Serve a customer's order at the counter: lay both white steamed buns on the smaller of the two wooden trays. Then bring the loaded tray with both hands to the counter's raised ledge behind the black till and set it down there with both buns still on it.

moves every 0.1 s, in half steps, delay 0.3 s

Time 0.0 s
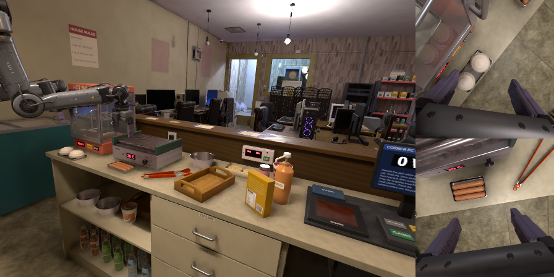C514 R395567518496599516587512453094e326527460 L291567573522597500501500400094e221527509

hold
R500504500 L500504500
R500516500e500516500 L500516500e500516500
R500530500e502534499 L500532500e498534501
R499544498e500544500 L499544498e500544500
R500552500e496542501 L500550500e502542495
R500550500e497540503 L500550500e502540495
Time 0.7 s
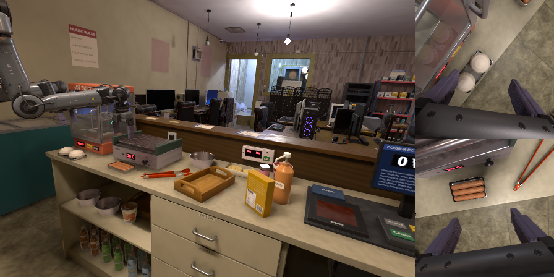C514 R395571518495599516587512453094e326530460 L291570573522597500501500400094e222530508

R500542500e498540501 L500544500e502540499
R500540500e500540500 L500540500e500540500
R500540500e500540500 L500538500e500540500
R500540500e500540500 L500538500e500540500
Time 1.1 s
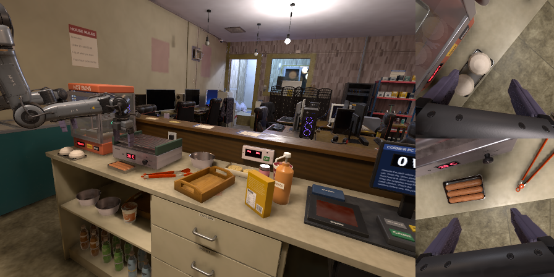C514 R395581518495599516587512453094e325539461 L291581573522598500501500400094e222539508

R500538500e500540500 L500538500e500540500
R500538500e502540499 L500538500e498540501
R500534500e503540497 L500534500e497540503
R500522500e505536496 L500522500e495536508
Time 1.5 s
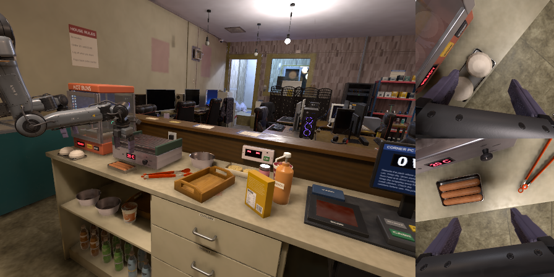C514 R395590518496599516587512453094e325548461 L291590573522597500501500400094e222548508

hold
hold
hold
hold
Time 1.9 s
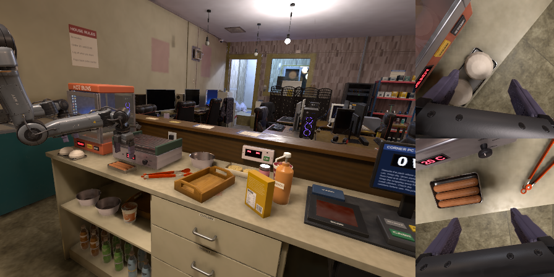C514 R395595518495599516587512453094e326555460 L291595572522597500501500400094e221555509

hold
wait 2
Le501500491
R496500501 L498502501
R477502506503498497500 L484502504506504500500
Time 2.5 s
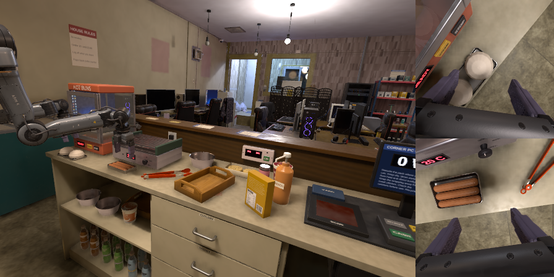C514 R395595518496599516587512453094e326555460 L291595573522597500501500400094e221555509

R454502515505494492500 L465502509513508501500
R425504523507490489500 L438504512520510503500
R409504529510488486500 L424504513525514504500
R399504533512486485500 L418504515529516502500
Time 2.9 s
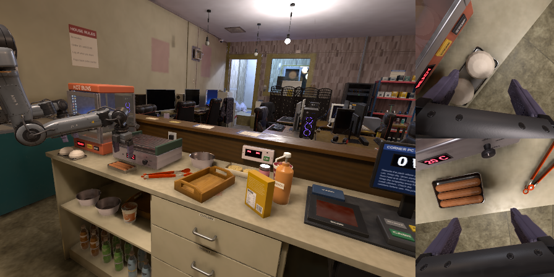C514 R390595520498598518589510455094e322555458 L288595574522597504498505400094e218556507

R397504534512486485500 L416504516529516502500
R399502533512486485500 L417504518529516502500
R399502533512488485500 L420504519530516502500e471490415
R400502535511486483500 L419504517531516503500e491484407
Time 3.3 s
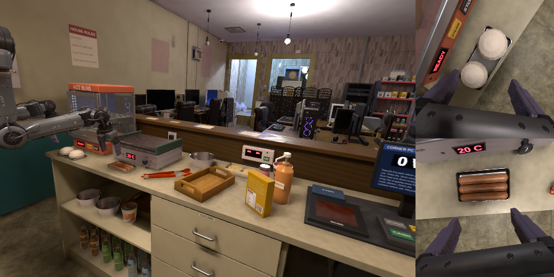C514 R369596527507596526593503464094e308556448 L270596577522595521486525404094e204557497

R400502535511486483500 L416502516529516504500e520476405
R402500534512486485500e541498460 L425502517527514503500e533474415
R398500535512486487500e556500479 L431502515524514502500e509480443
R396500536512486485500e555502505 L446502509520510501500e481488471
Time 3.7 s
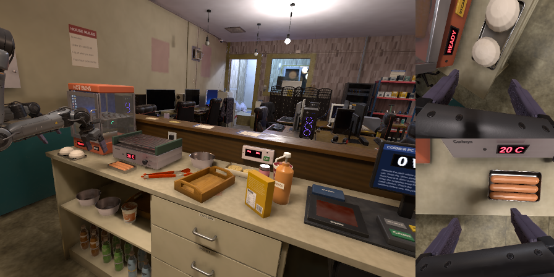C514 R347596535516593534596493474094e307556436 L252596581524589539474545414094e203553477

R394502535512486485500e534502530 L464500507514512503500e474494486
R400502530510486486500e507504538 L484500504516538522500
R409500529509488488500e486504537 L496500501524568542500
R426500525507490491500 L498500501528582552500
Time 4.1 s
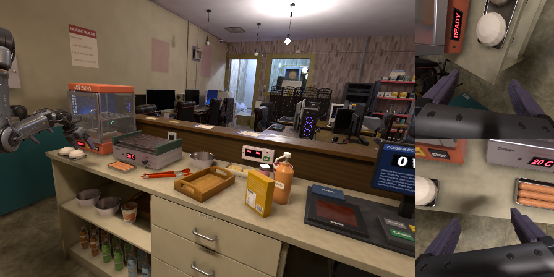C514 R325596542523587544597483483094e318556436 L240597584526583550466556425094e202550469

R451500516505488490500 L500500500526586552500
R477500506493464475500 L502502499526586552500
R492500503480434458500e553498527 L502502499526586554500
R501500502473418450500e572494533 L502500499526586554500
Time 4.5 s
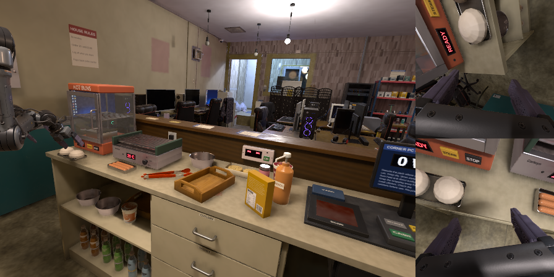C514 R309596548526582551596475490094e315557442 L239596584526582551415545471094e178549479

R503500501472416448500 L502500499526586552500
R500500500472416448500e569488536 L500500500528586552500
R498500501472414448500 L500500500528586552500
R503500501474416448500e569478543 L500500500526586552500
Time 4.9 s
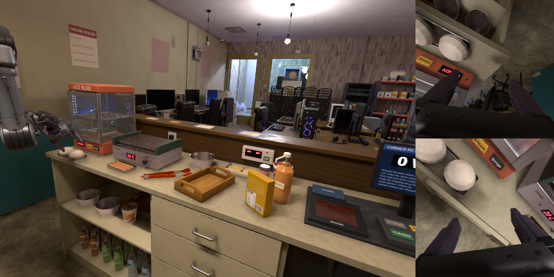C514 R308596548527582551572448546094e327556449 L240597584526582551408506538094e157542497

R500500500474416448500 L500500500526586554500
R500500500472416448500 L500500500526586554500
R500498500472416448500 L500500500526586552500
R500498500474416448500 L500500500526586552500
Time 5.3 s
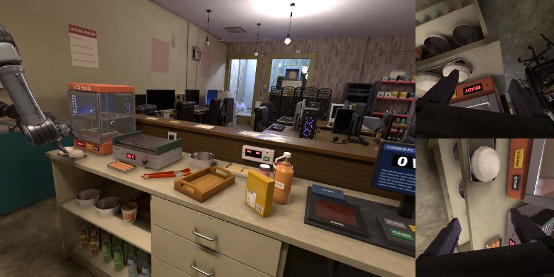C514 R308597548527582551514444582094e339553455 L239597584526582551448468579094e148535511

R500500500472416448500 L502502499528586552500
R499500498472416446500 L502502499528586554500
R497500499472416448500 L500500500526586554500
R500500500472416448500 L500498500526586554500
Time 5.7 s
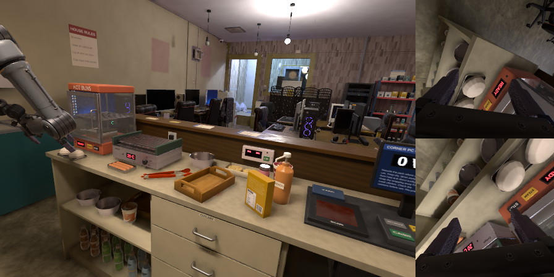C514 R308597548527582551435476572094e354545464 L240597584527582551532443576094e143523531

R499500498472416448500 L497500499528586554500
R500498500475416450500 L499502498528586552500
R498500501475416450500 L500500500526586552500
R500500500472416448500 L500500500526586554500
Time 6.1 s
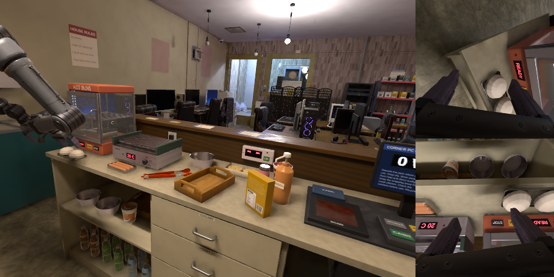C514 R308597548527582551404521517094e361539467 L239597584526582551588458523094e143517539

R498500501472416448500 L502500499526586554500
R499500498472416448500 L500500500528586554500
R500500500474416448500 L500500500528586554500
R500500500474416448500 L500500500526586554500
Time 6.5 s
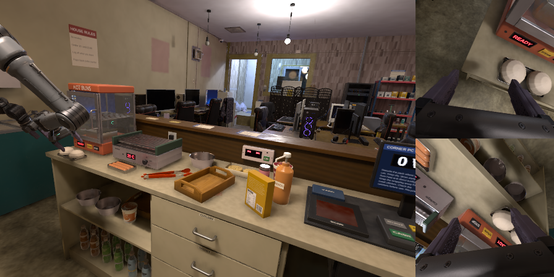C514 R308597548526582551429552452094e365537467 L240597584526582551590498457094e144513545

R500500500474416448500 L503500501525584550500
R498500501472416448500 L511504502511558530500
R498500501472416446500 L527510505493526509500
R500500500474416446500 L544514509480512497500
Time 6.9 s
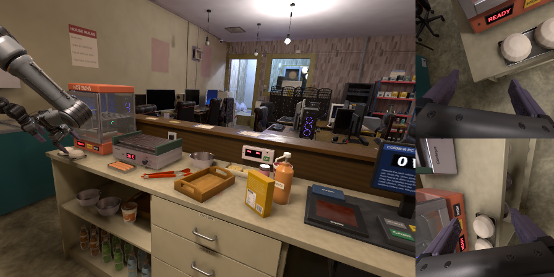C514 R308597548526582551497554416094e367534469 L240597584527582551539539417094e145510549

R503498501474416448500 L555516510472512493500
R502500499472416448500 L557516511470512494500
R499502498472418448500 L555516510468512495500
R498502501474418448500 L554514508470512494500
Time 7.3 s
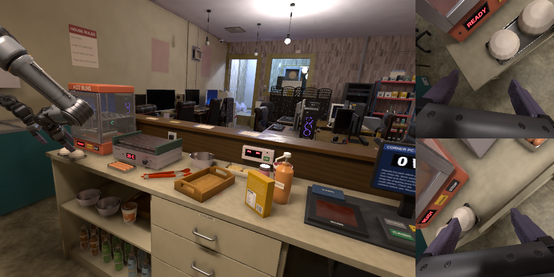C514 R308596548527582551559528424094e366534471 L247599585531586539525532409094e148512552

R498500501474416448500 L552512509472512493500
R500500500472416446500 L541510506479510495500
R500502500473420450500 L527506505486508497500
R493504511482446475500 L511504502
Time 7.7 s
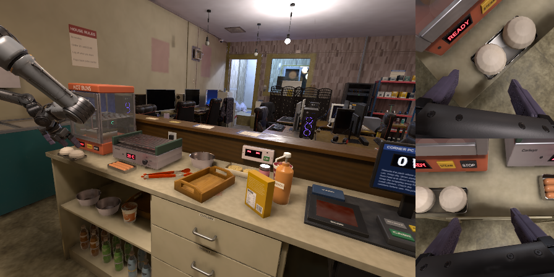C514 R308596548526582552596480484094e365531479 L260603587539591513516507402094e163520559

R490508525490476502500
R482514539490488519500 L500500500498500501500
R475518548488488526500
R473516555487488528500
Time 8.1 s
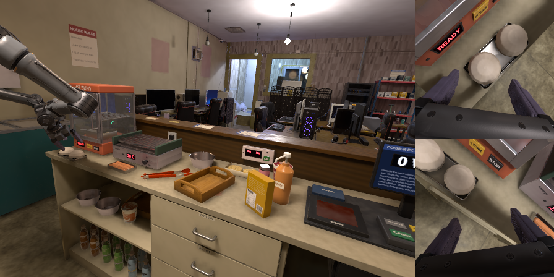C514 R307597551521584550588461527094e366525487 L264604588540591506513500401094e167521561

R473514553488488530500
R474512550489488528500
R477514547490488525500
R482510537491490522500
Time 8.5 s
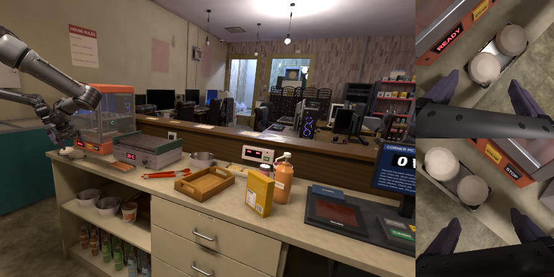C514 R301601562499590543591482538094e366519493 L264604588540591505513499401094e168521561

R487506524495492515500
R494502513498496507500
R498500505499500503500
hold
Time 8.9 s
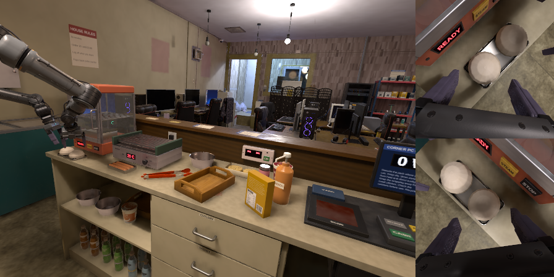C514 R297603570482591537589499546094e364519496 L264604588540591505513500401094e168521561

hold
R496518506 L508518499
R494536513 L515536501502500499500
R491550516 L522550502
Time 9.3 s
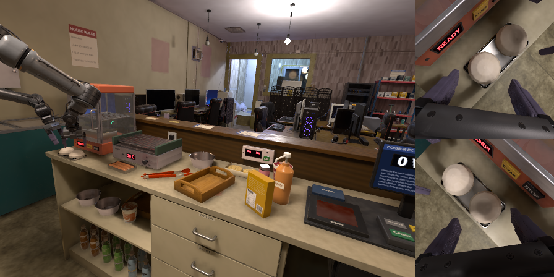C514 R297603571481591536589500546094e364519496 L264604588540591505513499401094e168521561

R490556519 L525554504
R489550517 L522548502
R493536515 L515538501
R494528513 L511528502
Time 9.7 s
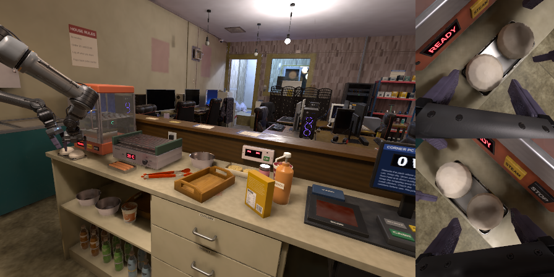C514 R296612574481591536589500546094e360521498 L268612588540591505513500401094e171524561

R496522508 L510522503
R498512505 L506512500
L502504499
R500500500
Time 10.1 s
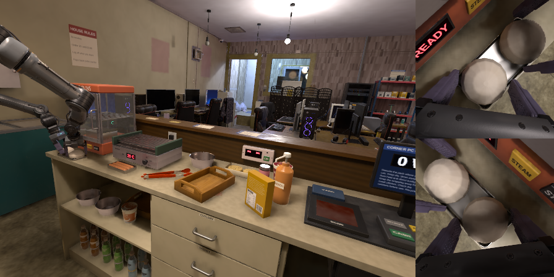C514 R294620577481591536589500546094e353524500 L272620589540591505513500401094e178529560

hold
R500500500500500500474 L500500500500500500474
hold
hold
hold
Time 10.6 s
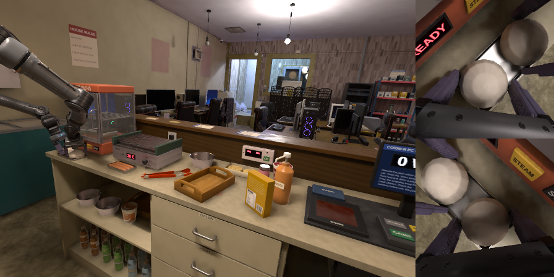C514 R294621577481591536589500546094e352525500 L272621589540591505513500401094e178529560

hold
hold
R500498500 L500498500
R501484497 L497486499
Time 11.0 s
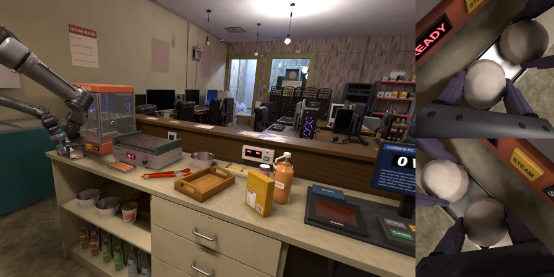C514 R294621577481591536589500546068e352525500 L272621589540591505513500401068e178529560

R502468495 L494470500
R507450489 L493454498
R511436483 L492440495
R518422474503502501500 L491424486499498498500
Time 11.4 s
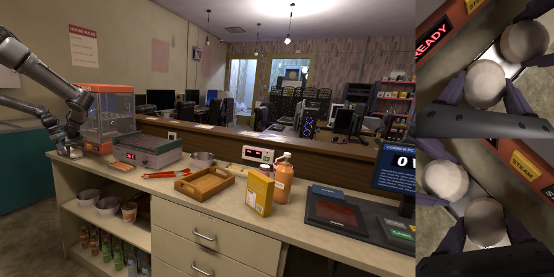C514 R294617576481591536589500546068e354523500 L271618588540591505513500401068e177528560

R524414466503506503500 L491414482500496496500
R528416455503506503500 L493414475500494496500
R530420455504506500500 L493416470500492496500
R529430457504506500500 L497424474500494496500
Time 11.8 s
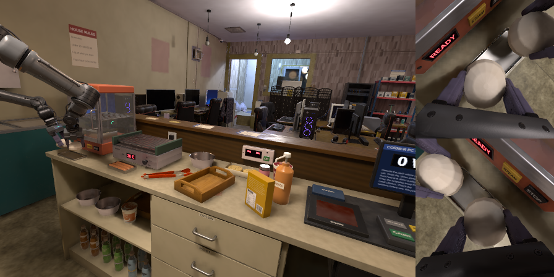C514 R297603572481591538589500545068e362520497 L269604587541591506514500401068e172524561

R527438462503506503500 L495436476500496496500
R522448468 L498446482500496496500
R518458474503502501500 L498456484499496498500
R513470483503502501500 L498468488499496498500
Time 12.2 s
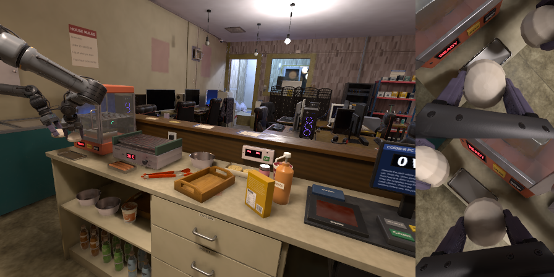C514 R304585561482589542592500540068e376512487 L268585580545589509519501402068e163516562

R509478488500502500500 L499478492
R502488493 L498488494
L500496500
hold
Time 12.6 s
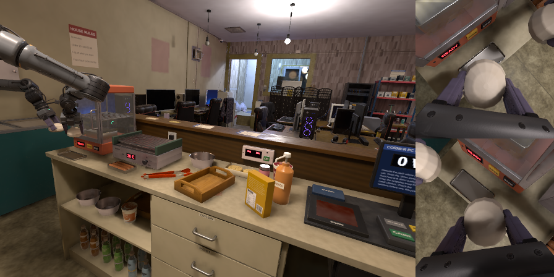C514 R307577557482588544592500539068e381509483 L267578577546588510522500402068e161514562

hold
hold
Le498486507
Le498468518
Le498462522
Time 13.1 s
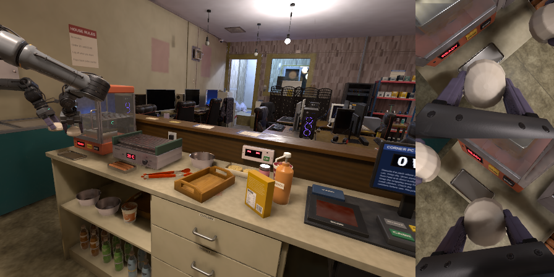C514 R307577556482588543592500538068e381509483 L267577577546588510522500402068e162514563

Le500460523
Le502460523
L500498500e503462520
Le502464518
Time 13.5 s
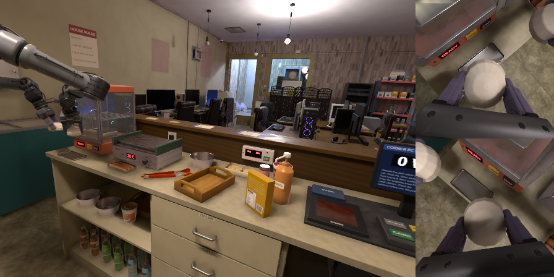C514 R307577556482588543592500538068e381509483 L267577577546588510522500402068e161506567

Le505462519
Le507464519
Le509464518
hold
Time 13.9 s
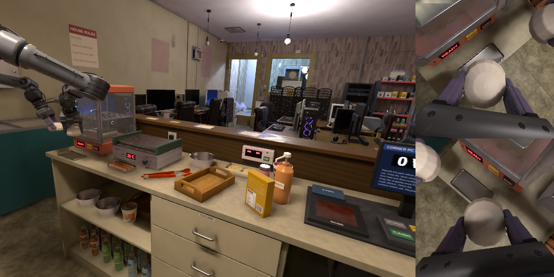C514 R307577556482588543592500538068e381509483 L267577577546588510522500402068e162498571

Le502488506
hold
hold
hold
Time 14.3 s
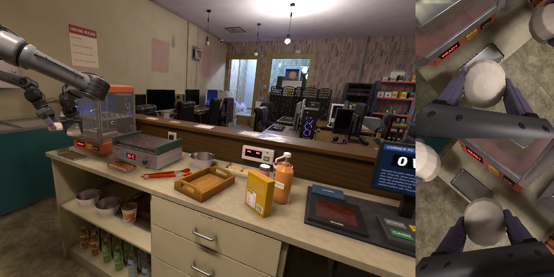C514 R307577557482588543592500538068e381509483 L267577577546588510522500402068e164493574

B500499500
B499496501
B498492503
R502500499 B498488505
B497484506
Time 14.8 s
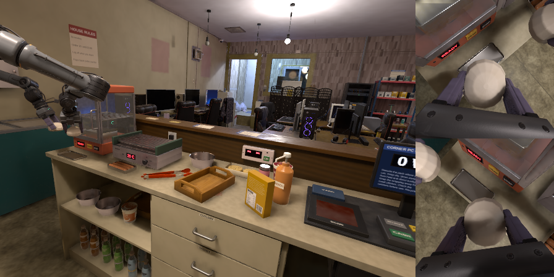C514 R307577556482588543592500539068e381509483 L267577577546588510522500402068e164492574

B496480507
B496476508
B495472510
B494469511
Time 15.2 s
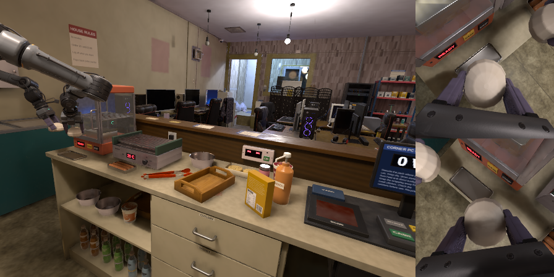C514 R310577554481588543592500540068e386509481 L270577574546588511523500403068e168492568

B494466512
B493462513
B493458515
B492455516
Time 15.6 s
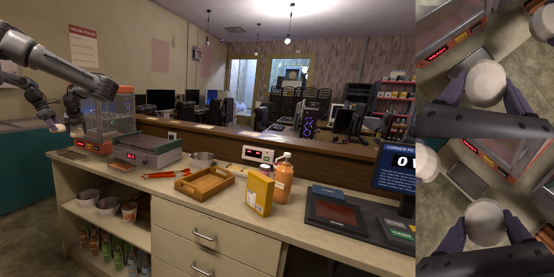C514 R318577547480588542590500543068e397509477 L277577566545588512526500404068e175492557

B492453517
B491450518
B491446519
B490443520
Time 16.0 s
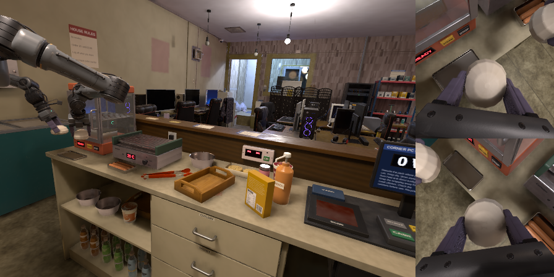C514 R329577539478588541588500547068e412509472 L288577556545588515531500405068e187492541

B490441521
B489439522
B489437523
B489435523
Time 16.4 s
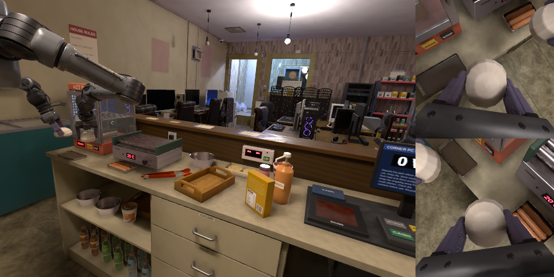C514 R344577529476588540585500552068e431509467 L302577543544588517536500407068e202492522

B489433524
B489431524
B488430525
B488429525
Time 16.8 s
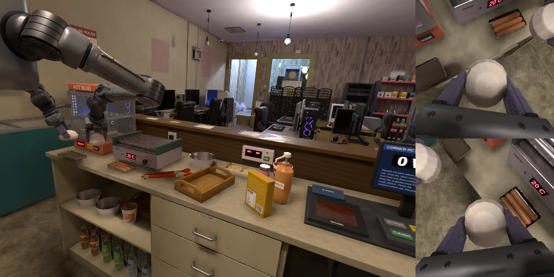C514 R363577518473588538582500558068e454509462 L319577529542588520543500410068e222492500

B488428526
B488427526
B487426526
B487426526
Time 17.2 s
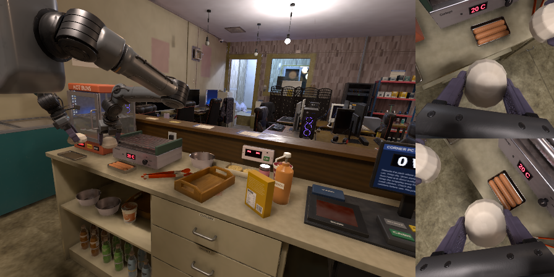C514 R384577507470588536577500564068e479509459 L340577515541588523550500413068e245492479

B488426526
B488426526
B488426526
B488427526
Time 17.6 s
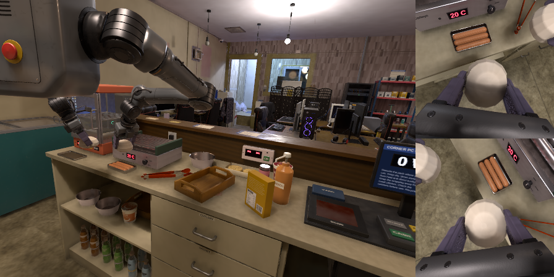C514 R404577499468588534572500569068e499509458 L360577504539588526556500417068e264492464

B488428526
B488429526
B488430525
B488431524
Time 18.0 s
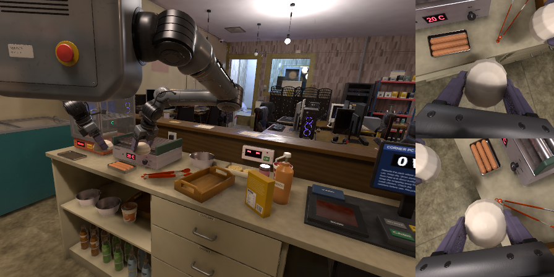C514 R430577491465588531566500576068e532509459 L386577492536588530563500422068e298492441

B488432524
B489434524
B489436523
B490439522
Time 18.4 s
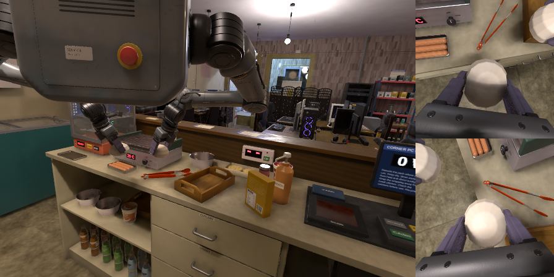C514 R453577486462588528560500580068e557509461 L409577483534588532569500427068e325492426

B490441521
B490443520
B490446519
B491449518
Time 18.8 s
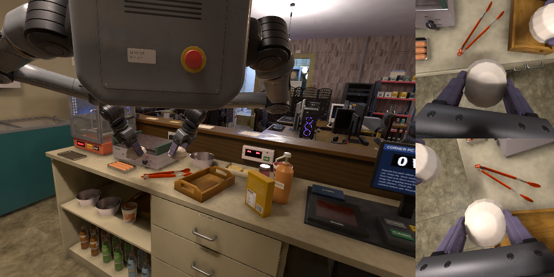C514 R472577483461588526554500584068e574509464 L427577478532588534573500432068e343492417

B492452517
B492455516
B493458515
B493461514
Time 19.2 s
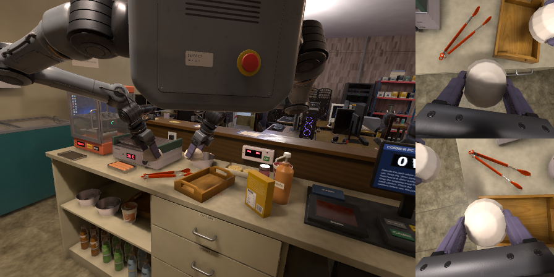C514 R492577481459588523549500587068e597509470 L448577473530588536577500437068e371492406

B494465512
B494469511
B495472510
B495476509
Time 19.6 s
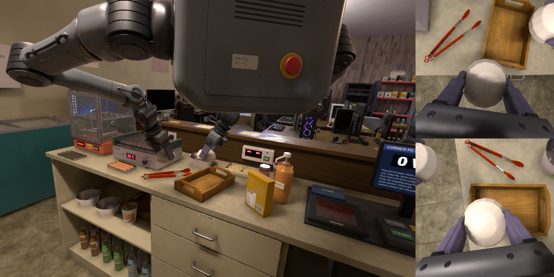C514 R506577481458588521545500589068e611509474 L462577471528588538580500440068e387492400

B496480507
B497483506
B498487505
B498491503
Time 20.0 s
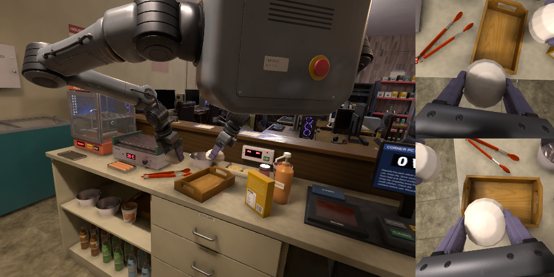C514 R515577481458588520542500591068e619509477 L471577470527588538582500443068e398492397

hold
hold
hold
hold
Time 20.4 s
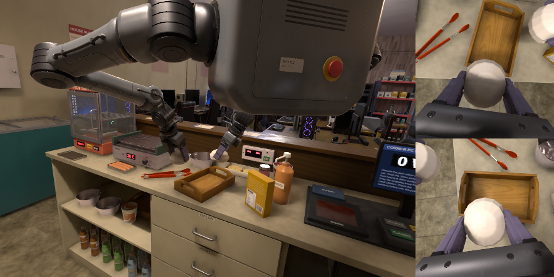C514 R518577481457588519541500591068e622509478 L475577469526588539583500444068e402492396

hold
hold
R498510511 L510512511500494500500
R496520525499498498500 L523528523498488501500
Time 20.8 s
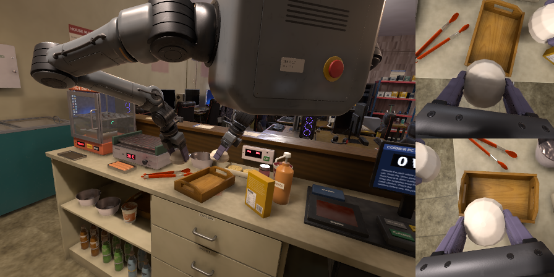C514 R518577481457588519541500591068e622509478 L475577469526588539583500444068e402492396

R496532542 L539544537496482501500
R492540554499498496500 L549556546496478501500
R492550560499498496500 L555562550494474502500
R488552566499498496500 L555564550494474502500
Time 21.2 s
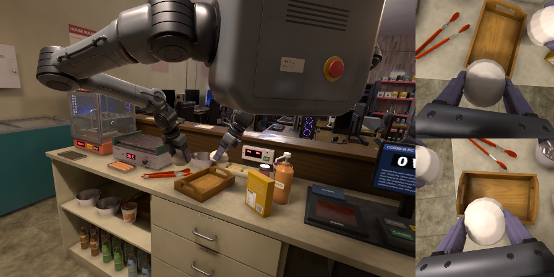C514 R518580485458589519540500591068e621510478 L479581473524589539586500449068e406497404

R492552565499498496500 L550556548497476503500
R490548561499498498500 L539546537499480503500
R493542551499498498500 L529532528498486501500
R494532541499498498500 L519522517498490501500
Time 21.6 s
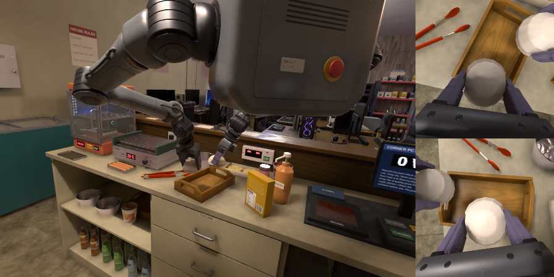C514 R516591499460590517539500592068e615512478 L491595483515591539594499466068e420509419

R495522532499498498500 L508510510
R497516520
R499508509
hold
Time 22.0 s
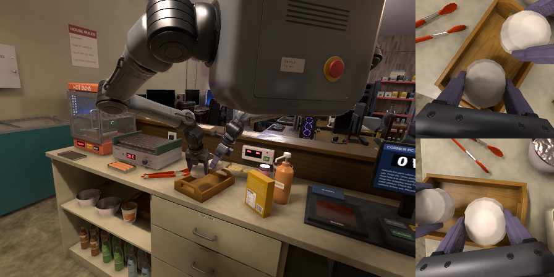C514 R515599508462591515538500593068e610513479 L496601489510591539597500475068e427512424

hold
hold
R497518499 L503516503
R494536496502500499500 L505536507
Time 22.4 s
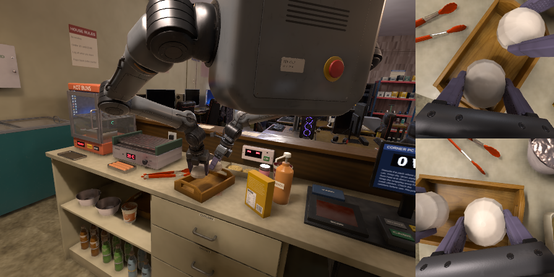C514 R514601511462591515537500593068e608513479 L496602489510591539597500475068e427513424

R493552494 L507552506
R495558498 L505556507
R497550497 L503550503
R499538498 L502538499
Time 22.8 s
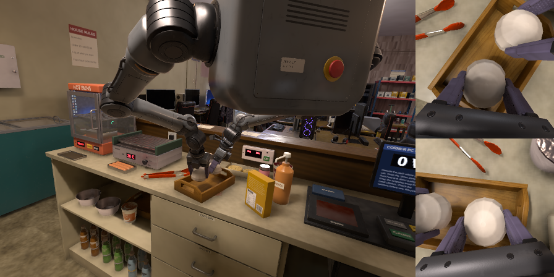C514 R513608510462591515537500593068e605516477 L497609490510591539597500475068e430516424

R502530499 L500528500
R501522502 L500522500
R500512500 L501512502
hold
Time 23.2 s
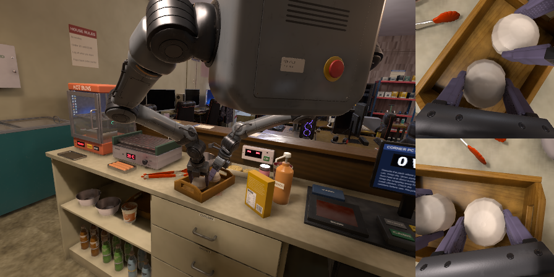C514 R513618510462591515537500593068e602520475 L498618490510591539597500475068e433519424

R500500500
hold
R500500500500500500524 L500500500500498500524
hold
L500500500
hold
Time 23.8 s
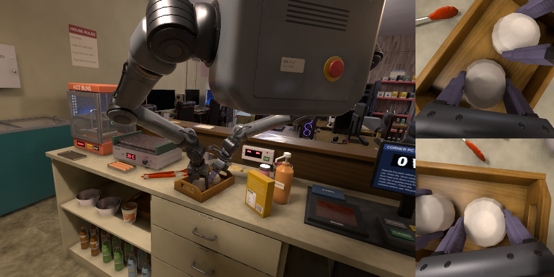C514 R513619510462591516537499593068e601520475 L498619490510591539597500475068e434520424

hold
hold
R500496500 L500498500
R501482502 L497482499
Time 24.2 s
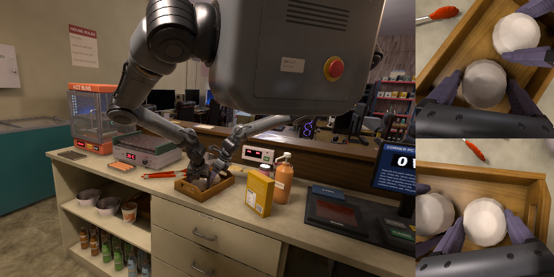C514 R513619510462591516537499593087e601520475 L498619490510591540597500476092e434520424

R501462504 L497462497
R502446506 L497446497
R505440507 L498440494
R504450505 L497450497
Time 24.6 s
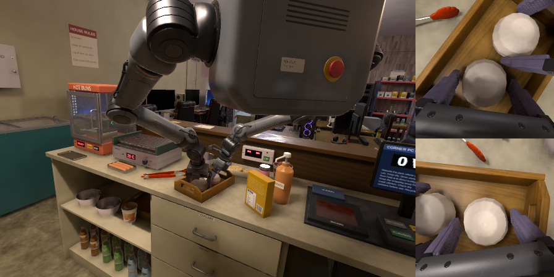C514 R513617510462591516537500593092e603519476 L498617490510591540597500476092e432518424

R501464504 L497466499
R502484499 L499484498
R502496499
hold
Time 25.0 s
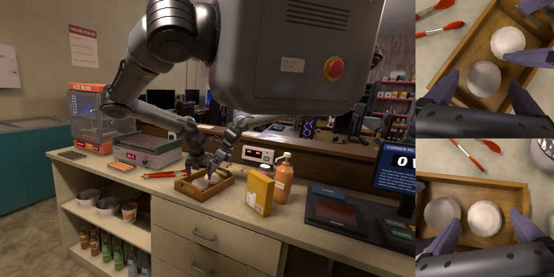C514 R514605511462591516537499593092e607514478 L497605489510591540597500476092e428515424

hold
R507498512500506500460 L497498499500494500460
R514496527500514500460 L494498496500488500460e498498501
R522494543500522500460 L491498493500478500460
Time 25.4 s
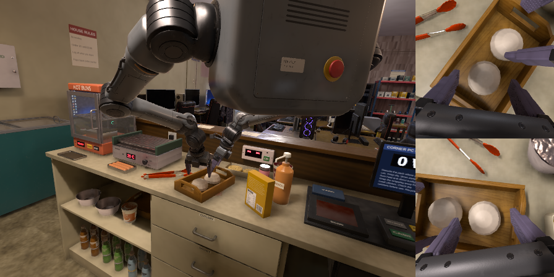C514 R514604511462591516537499593092e607514479 L497604489510591540597500476092e428514424

R528492552501528502460 L486498490500470500500
R529492551501528502460 L485498488500468500460
R525492544500524500470 L483498487500466500462
R516494532500518500500 L483496487503464501500
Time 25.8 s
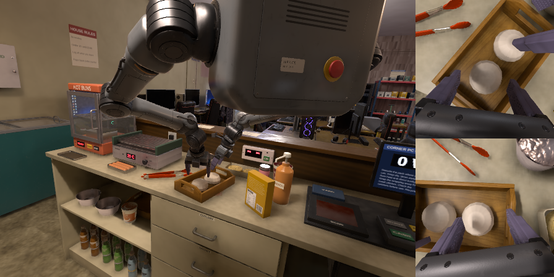C514 R517603518464591520548500588065e609513479 L495603488505591541599500489073e428515423

R512496521501512502500 L483496487503464501500
R508500510 L484498485500464500500
L483498487500464500500
L481496488501464502500
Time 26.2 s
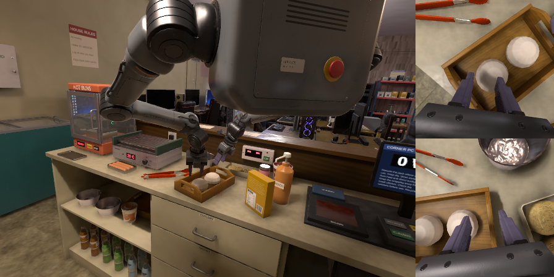C514 R522601527467591526562500578052e610513479 L491603485494591541599500515028e430519421

L484496485500462500500
L484498487500462500500
L483498487501464502500
L486498486500466500500e526502518
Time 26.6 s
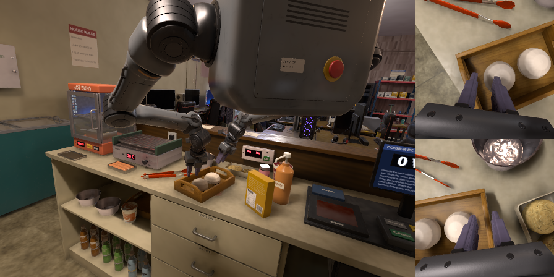C514 R523601527467591527563500578028e610513479 L487602482483591538591500541028e434524420

L488498485500468500500e513454557
R501500502 L486496490500470500500e508434569
L485496493498474501500e511440558
L490500491498482501500e510458539
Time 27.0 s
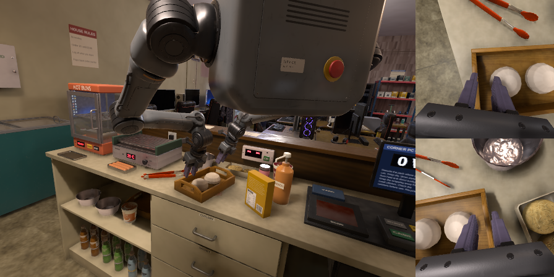C514 R523601527467591527563500578028e610513479 L485602479474591532577499564028e438523425

L493500494500488500500e508474523
L496500495500494500500e506488511
hold
hold
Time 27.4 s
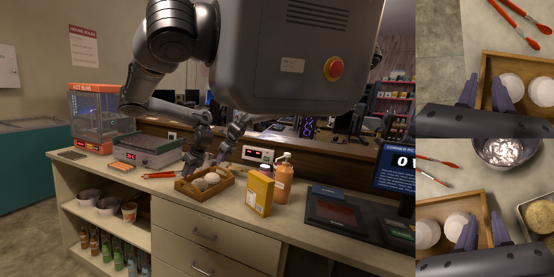C514 R523601528467591527563500578028e610513479 L482601477468591528565499576028e440513434

R500512500 L500512500e505494507
R500526500 L500526500498498501500e509490514
R500538500 L500538500e514492514
R502544499 L502542499e515494512
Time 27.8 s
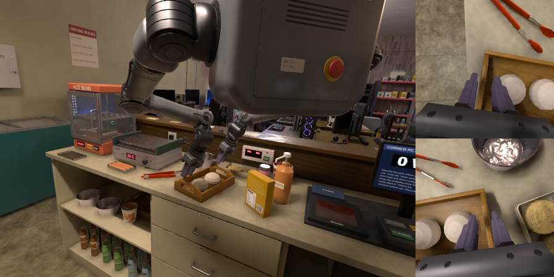C514 R523601528467591527563500578028e610513479 L482601477468591527564500577028e440512435

R499540498 L499538498e510502505
R500530500 L501530497e506506500
R500522500 L502524499
R500518500 L501520502
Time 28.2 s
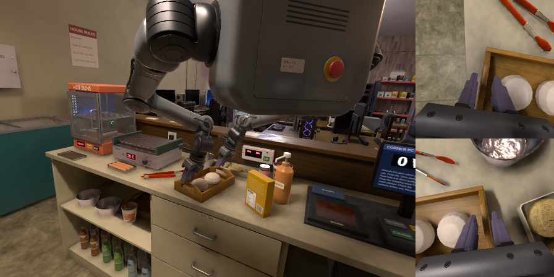C514 R523610528467591526563500578028e607517477 L481610477467591526563501578028e443511437

R500512500
hold
L500500500
hold
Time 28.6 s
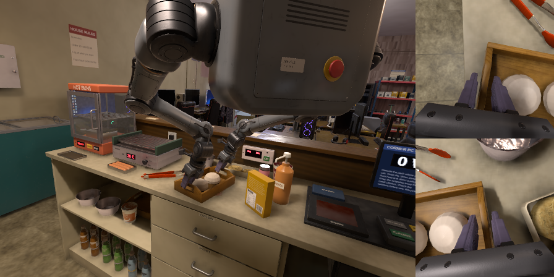C514 R523615528467591526563500578028e605518476 L482615477467591526563501578028e444513437

hold
hold
R500498500499502498472 L500500500500500500472
hold
R500500500500500500500
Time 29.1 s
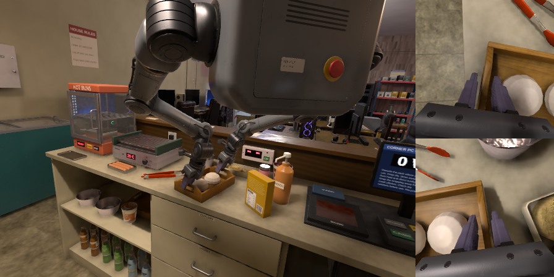C514 R523615528467591527563500578028e605518476 L482615477467591526563500577028e444513437

hold
hold
hold
R500492500 L500490500
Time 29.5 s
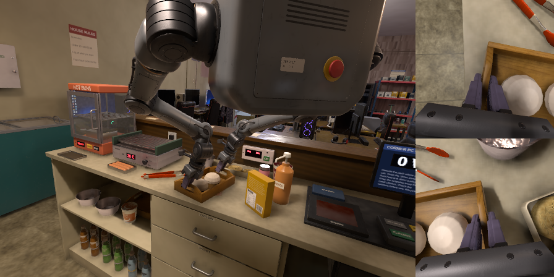C514 R523615528468591527564500577016e605518476 L482615477467591526563500577015e444513437

R500478500 L500476500
R499454503 L499454503
R499434503 L501434504e489460517
R500420504 L501418504e495432532
R498410507 L501408508e497408539
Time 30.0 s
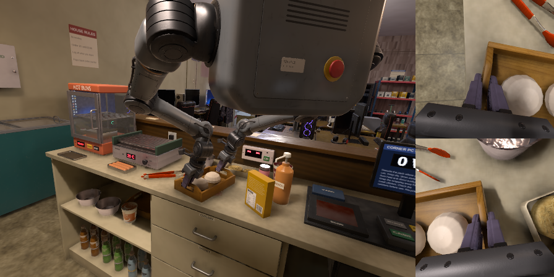C514 R523611527468591526564500577015e607516477 L482611476467591526563501577015e443511437

R500404506500502500500 L497402514500504500500e499390539
R504402505500510500500 L489402521500510500500e496378529
R510402505500516500500 L484402532500518500500e491372516
R513402506500520500500 L480402539500522500500e484380502
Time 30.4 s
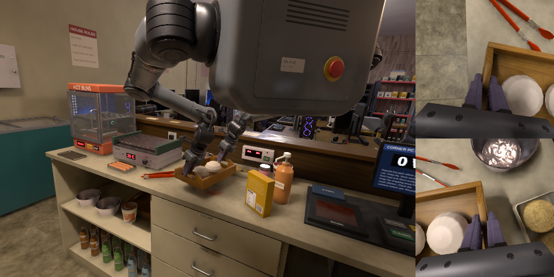C514 R523593528468591527564500577015e612509481 L482593478467591526563500577015e442492445

R515404505500524500500 L479402546500526500500e470402483
R515404505500526500500 L478404551500526500500e462426473
R513404506500526500500e495446517 L480406554502526499500e465438468
R514404508500524500500e493422522 L482406556502524499500e469442469
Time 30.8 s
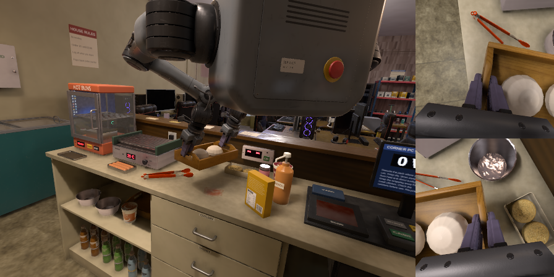C514 R526572529472591531574500568015e615501483 L478572485471591530573501568015e438468445

R511404507498524501500e491406522 L483404557502524499500e474448471
R510404505498526501500e487396517 L485404557502524499500e479452472
R508410504500524500500e485398512 L486410554502524499500e484454474
R506418500499522498500e485408506 L488418549500522500500e493476486
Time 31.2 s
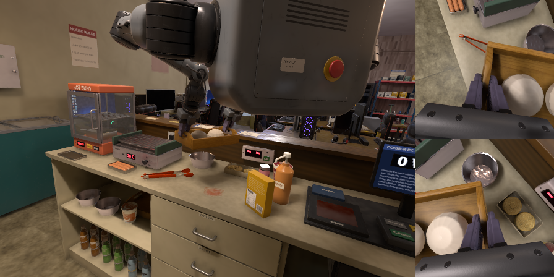C514 R530552531478590537585500552015e615486487 L473552496477591536585501552015e431455439

R506428500499518498500e485420499 L491428544500518500500e497470486
R502438499498516501500e486432497 L492442537501514497500e502468489
R500452500498512501500e490446495 L494454530502510499500
R500464500500508500500e494464496 L497466520500508500500
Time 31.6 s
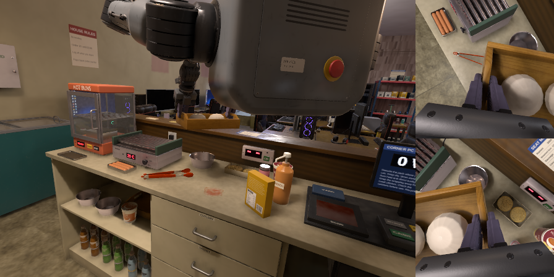C514 R532533531485591540593499536015e612466489 L471533507484591539593501536015e429447434

R499478498500504500500e497478497 L499478513500504500500
R497490499e499488498
hold
hold
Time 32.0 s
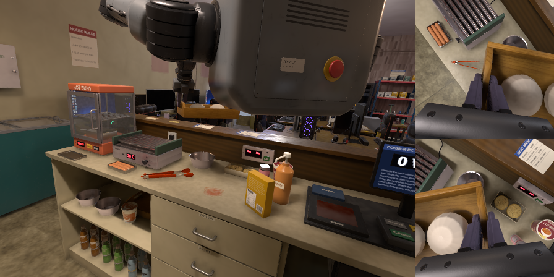C514 R533524531489591541596499527015e611457488 L469524513488591540596500527015e429443433

B501500498
B502499491
B505497482
L503500501 B507495472
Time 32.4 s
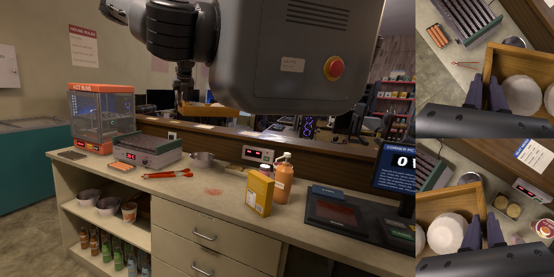C514 R533523531489591541596499527015e611457488 L469523513488591540596500527015e429443433

B510493463
B512491454
B514490447
B515489440
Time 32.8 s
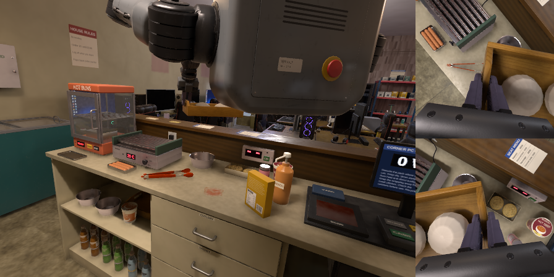C514 R543523534492591542598499521015e620457485 L479523521491591541598500521015e435443446

B517488434
B518487429
B519486425
B519485422
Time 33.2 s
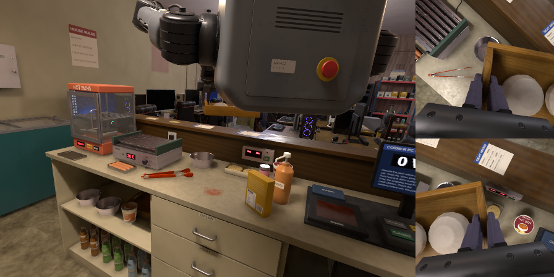C514 R573523539499591542600499504015e641457477 L507523536498591542600500504015e452443471

B520485421
B520485421
B520485421
B519485422
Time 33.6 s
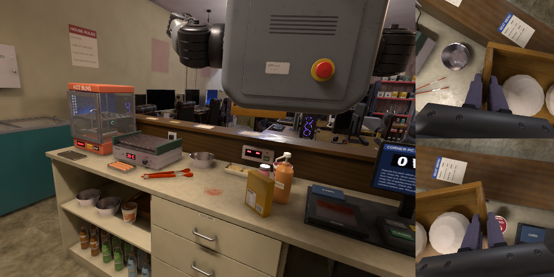C514 R613523537509591542598499481015e666457461 L549523550508591541598500481015e481443500

B519486426
B518487430
B516488436
B515489442
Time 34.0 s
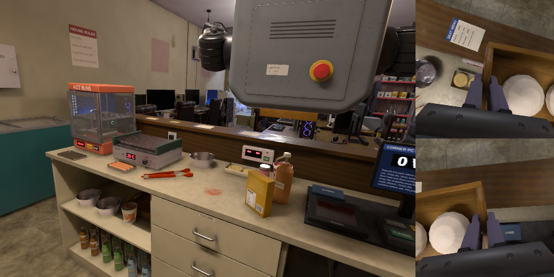C514 R654523526519590538591499458015e687457439 L594523553517591538591500458015e516443521

B513491449
B511492457
B509494465
B507495474
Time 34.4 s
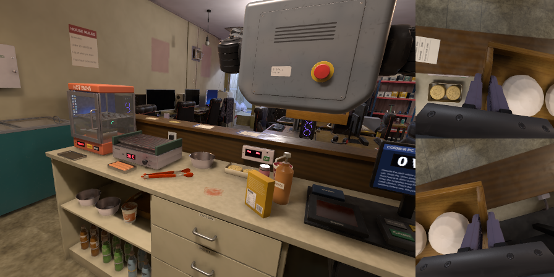C514 R683523510525590534581499442015e698457420 L630523548524591534581500442015e545443531

B504497484
B502499493
hold
hold
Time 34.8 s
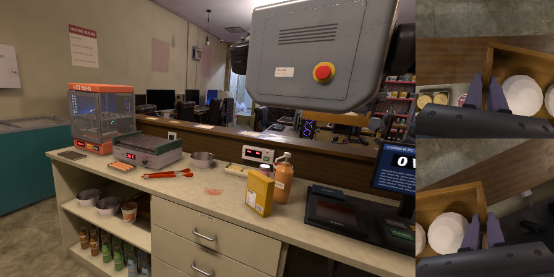C514 R697523500529591531575499434015e702457410 L648523543527591532575500434015e559443534

hold
hold
hold
R512506509500498500500e498492501 L508504504500498500500
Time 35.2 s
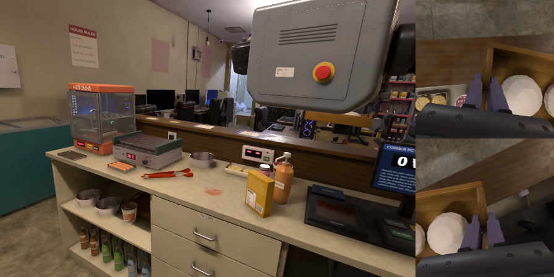C514 R698523499529591531575499434015e702457410 L648523543528591531575500434015e559443534

R527514516500496500500e497486499 L520512508500496500500
R543522525500492500500e495484504 L532520512500492500500
R553528534500490500500e495494508 L538528516500490500500
R565534542500488500500e495512515 L547534519499488498500
R573538548502488499500e493524526 L553540521500486500500
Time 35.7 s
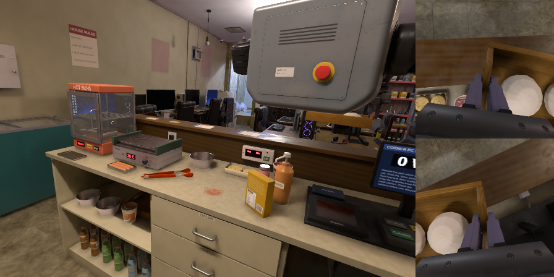C514 R702525501528591532576499435015e702454410 L651525544527591532576501435015e564445533

R576540549502486499500 L557542522500486500500
R576542549502486499500 L559542521502486499500
R574542550502486499500 L556542520502486499500
R570544547500486500500 L554542519500486500500
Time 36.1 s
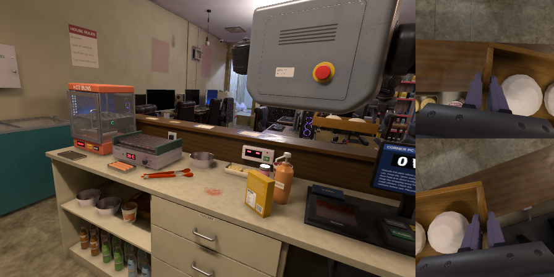C514 R716534510524591534582499443015e700459415 L662534548523591534582500443015e578451528

R557548539499490498500 L544546516500490500500
R538552527501494497500 L529550510502494499500
R518550515 L515550505
R508544504 L507542502500500500500
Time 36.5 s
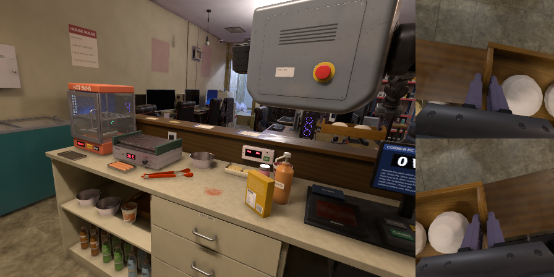C514 R732543520520591537588499453015e693467427 L674543552519591537588501452015e592461520

R503534501 L503530501500500500500
R500524500 L500522500
R500512500 L500510500
hold
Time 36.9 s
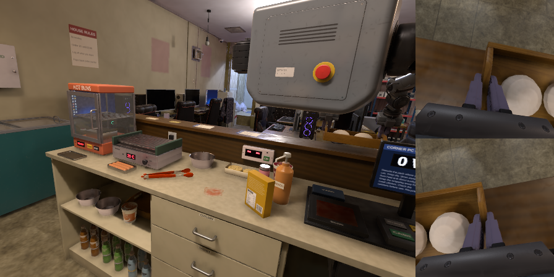C514 R736554523520591538589500454011e690474431 L677554553519591538589501454015e595468517

hold
hold
hold
hold
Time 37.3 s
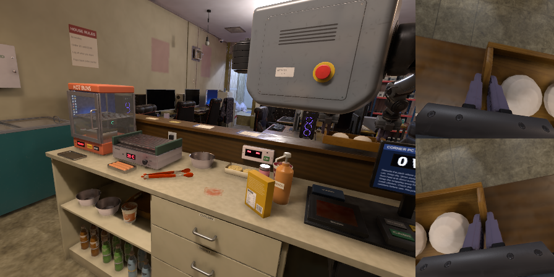C514 R736556523520590538589500454011e690475431 L677556553519591538589501454015e595469517

L501496502
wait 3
R501512502 L500510500
R501524502 L500522500
R500526500 L499524498
R502520499 L500518500
R502516499 L502512499499500498500
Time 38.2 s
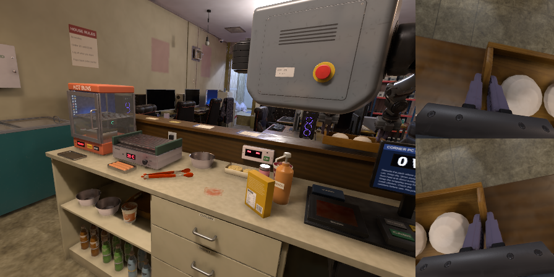C514 R736559523519591538589500454011e689476432 L677559553518591538589501454015e596470517

R502514499 L500510500
R503510501 L500510500
R500514500 L500510500
hold
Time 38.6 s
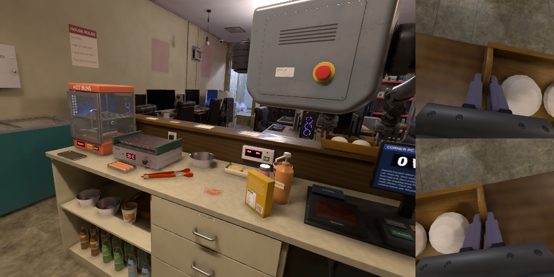C514 R736562523520590538589500454011e689478432 L677562553519591538589500454015e596472517

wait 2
R499500498
hold
R500500500
hold
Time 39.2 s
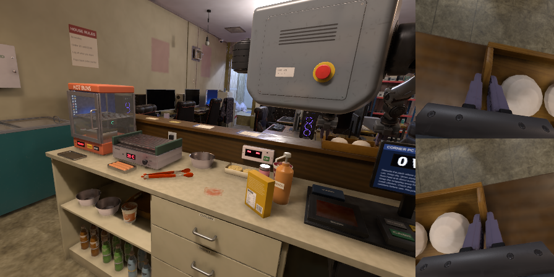C514 R736562523521590538589499454011e689478432 L677564553520591537589499454015e596473517

hold
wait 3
L500500500
hold
hold
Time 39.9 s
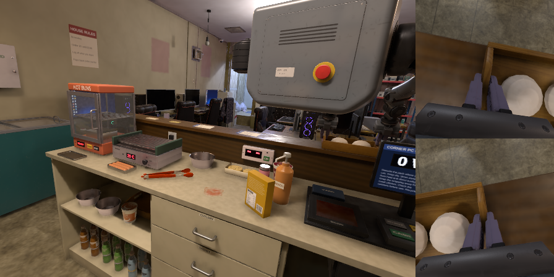C514 R736562523520590538589499454011e689479432 L677564553519591537589500454015e596473517

hold
R500500500500500500521 L500502500501500502517
hold
hold
L500502500500500500500
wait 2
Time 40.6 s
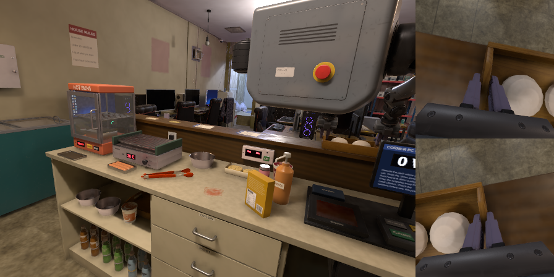C514 R736562523520590538589499454025e689479432 L677564553519591538589500454032e596473516

R500498500 L500498500
R499490496 L497482497
R496476489 L495462491
R492450479 L489440483
R489426466 L483424470502500499500
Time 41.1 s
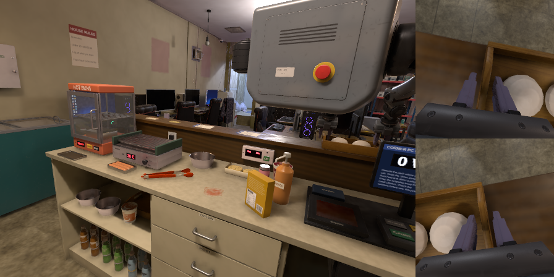C514 R736562523520590538589499454032e690478432 L677563553519591537589500454032e596472517

R485418454506500498500 L472418459506500498500
R481422443511500496500 L465422451511500496500
R482436440509500497500 L465436451511500496500
R486448450508500499500 L470448458509500497500
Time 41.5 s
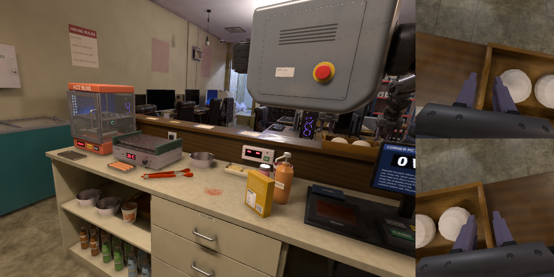C514 R734549518521590539589499454032e699468419 L674549548520590539589500454032e590461522

R489462466508500499500 L476462470508500497500e487458499
R493474475 L485476478e493458492
R495488487 L491488488502500499500e499472492
hold
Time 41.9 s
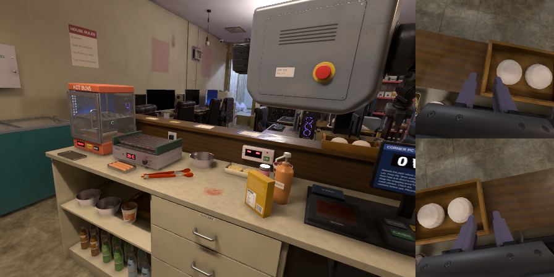C514 R730536506523586545589500454032e707462401 L667536538523586546589501454032e584451524

hold
hold
hold
hold
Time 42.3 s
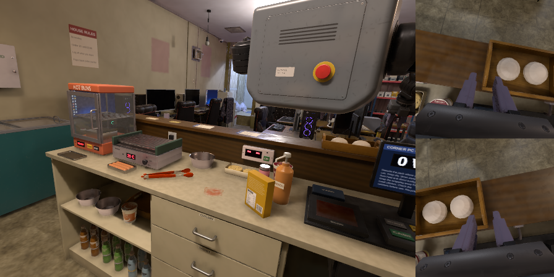C514 R729533503524585546589500454032e707461398 L665533536524585547589501454032e583448523

hold
L500502500
hold
hold
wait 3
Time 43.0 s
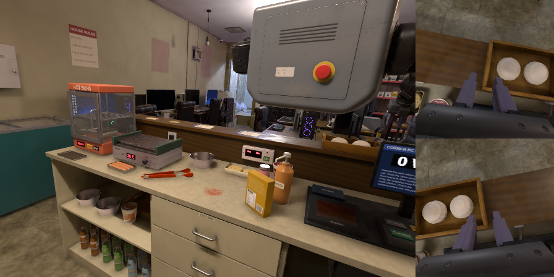C514 R729533503524585546589500454032e707461399 L665533536524585547589501454032e584448523

hold
hold
hold
hold
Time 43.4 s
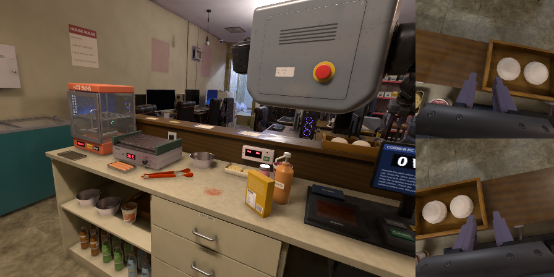C514 R729533503524585546589500454032e707461399 L665533536524585547589501454032e584448523

hold
hold
hold
hold
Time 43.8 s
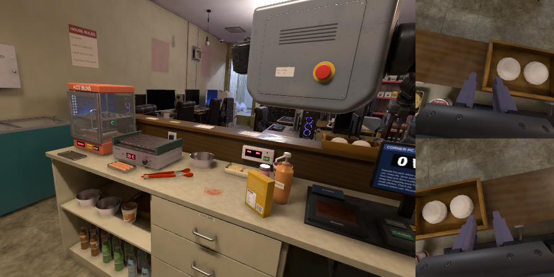C514 R729533503524585546589500454032e707461399 L665533536524585547589501454032e584448523

done
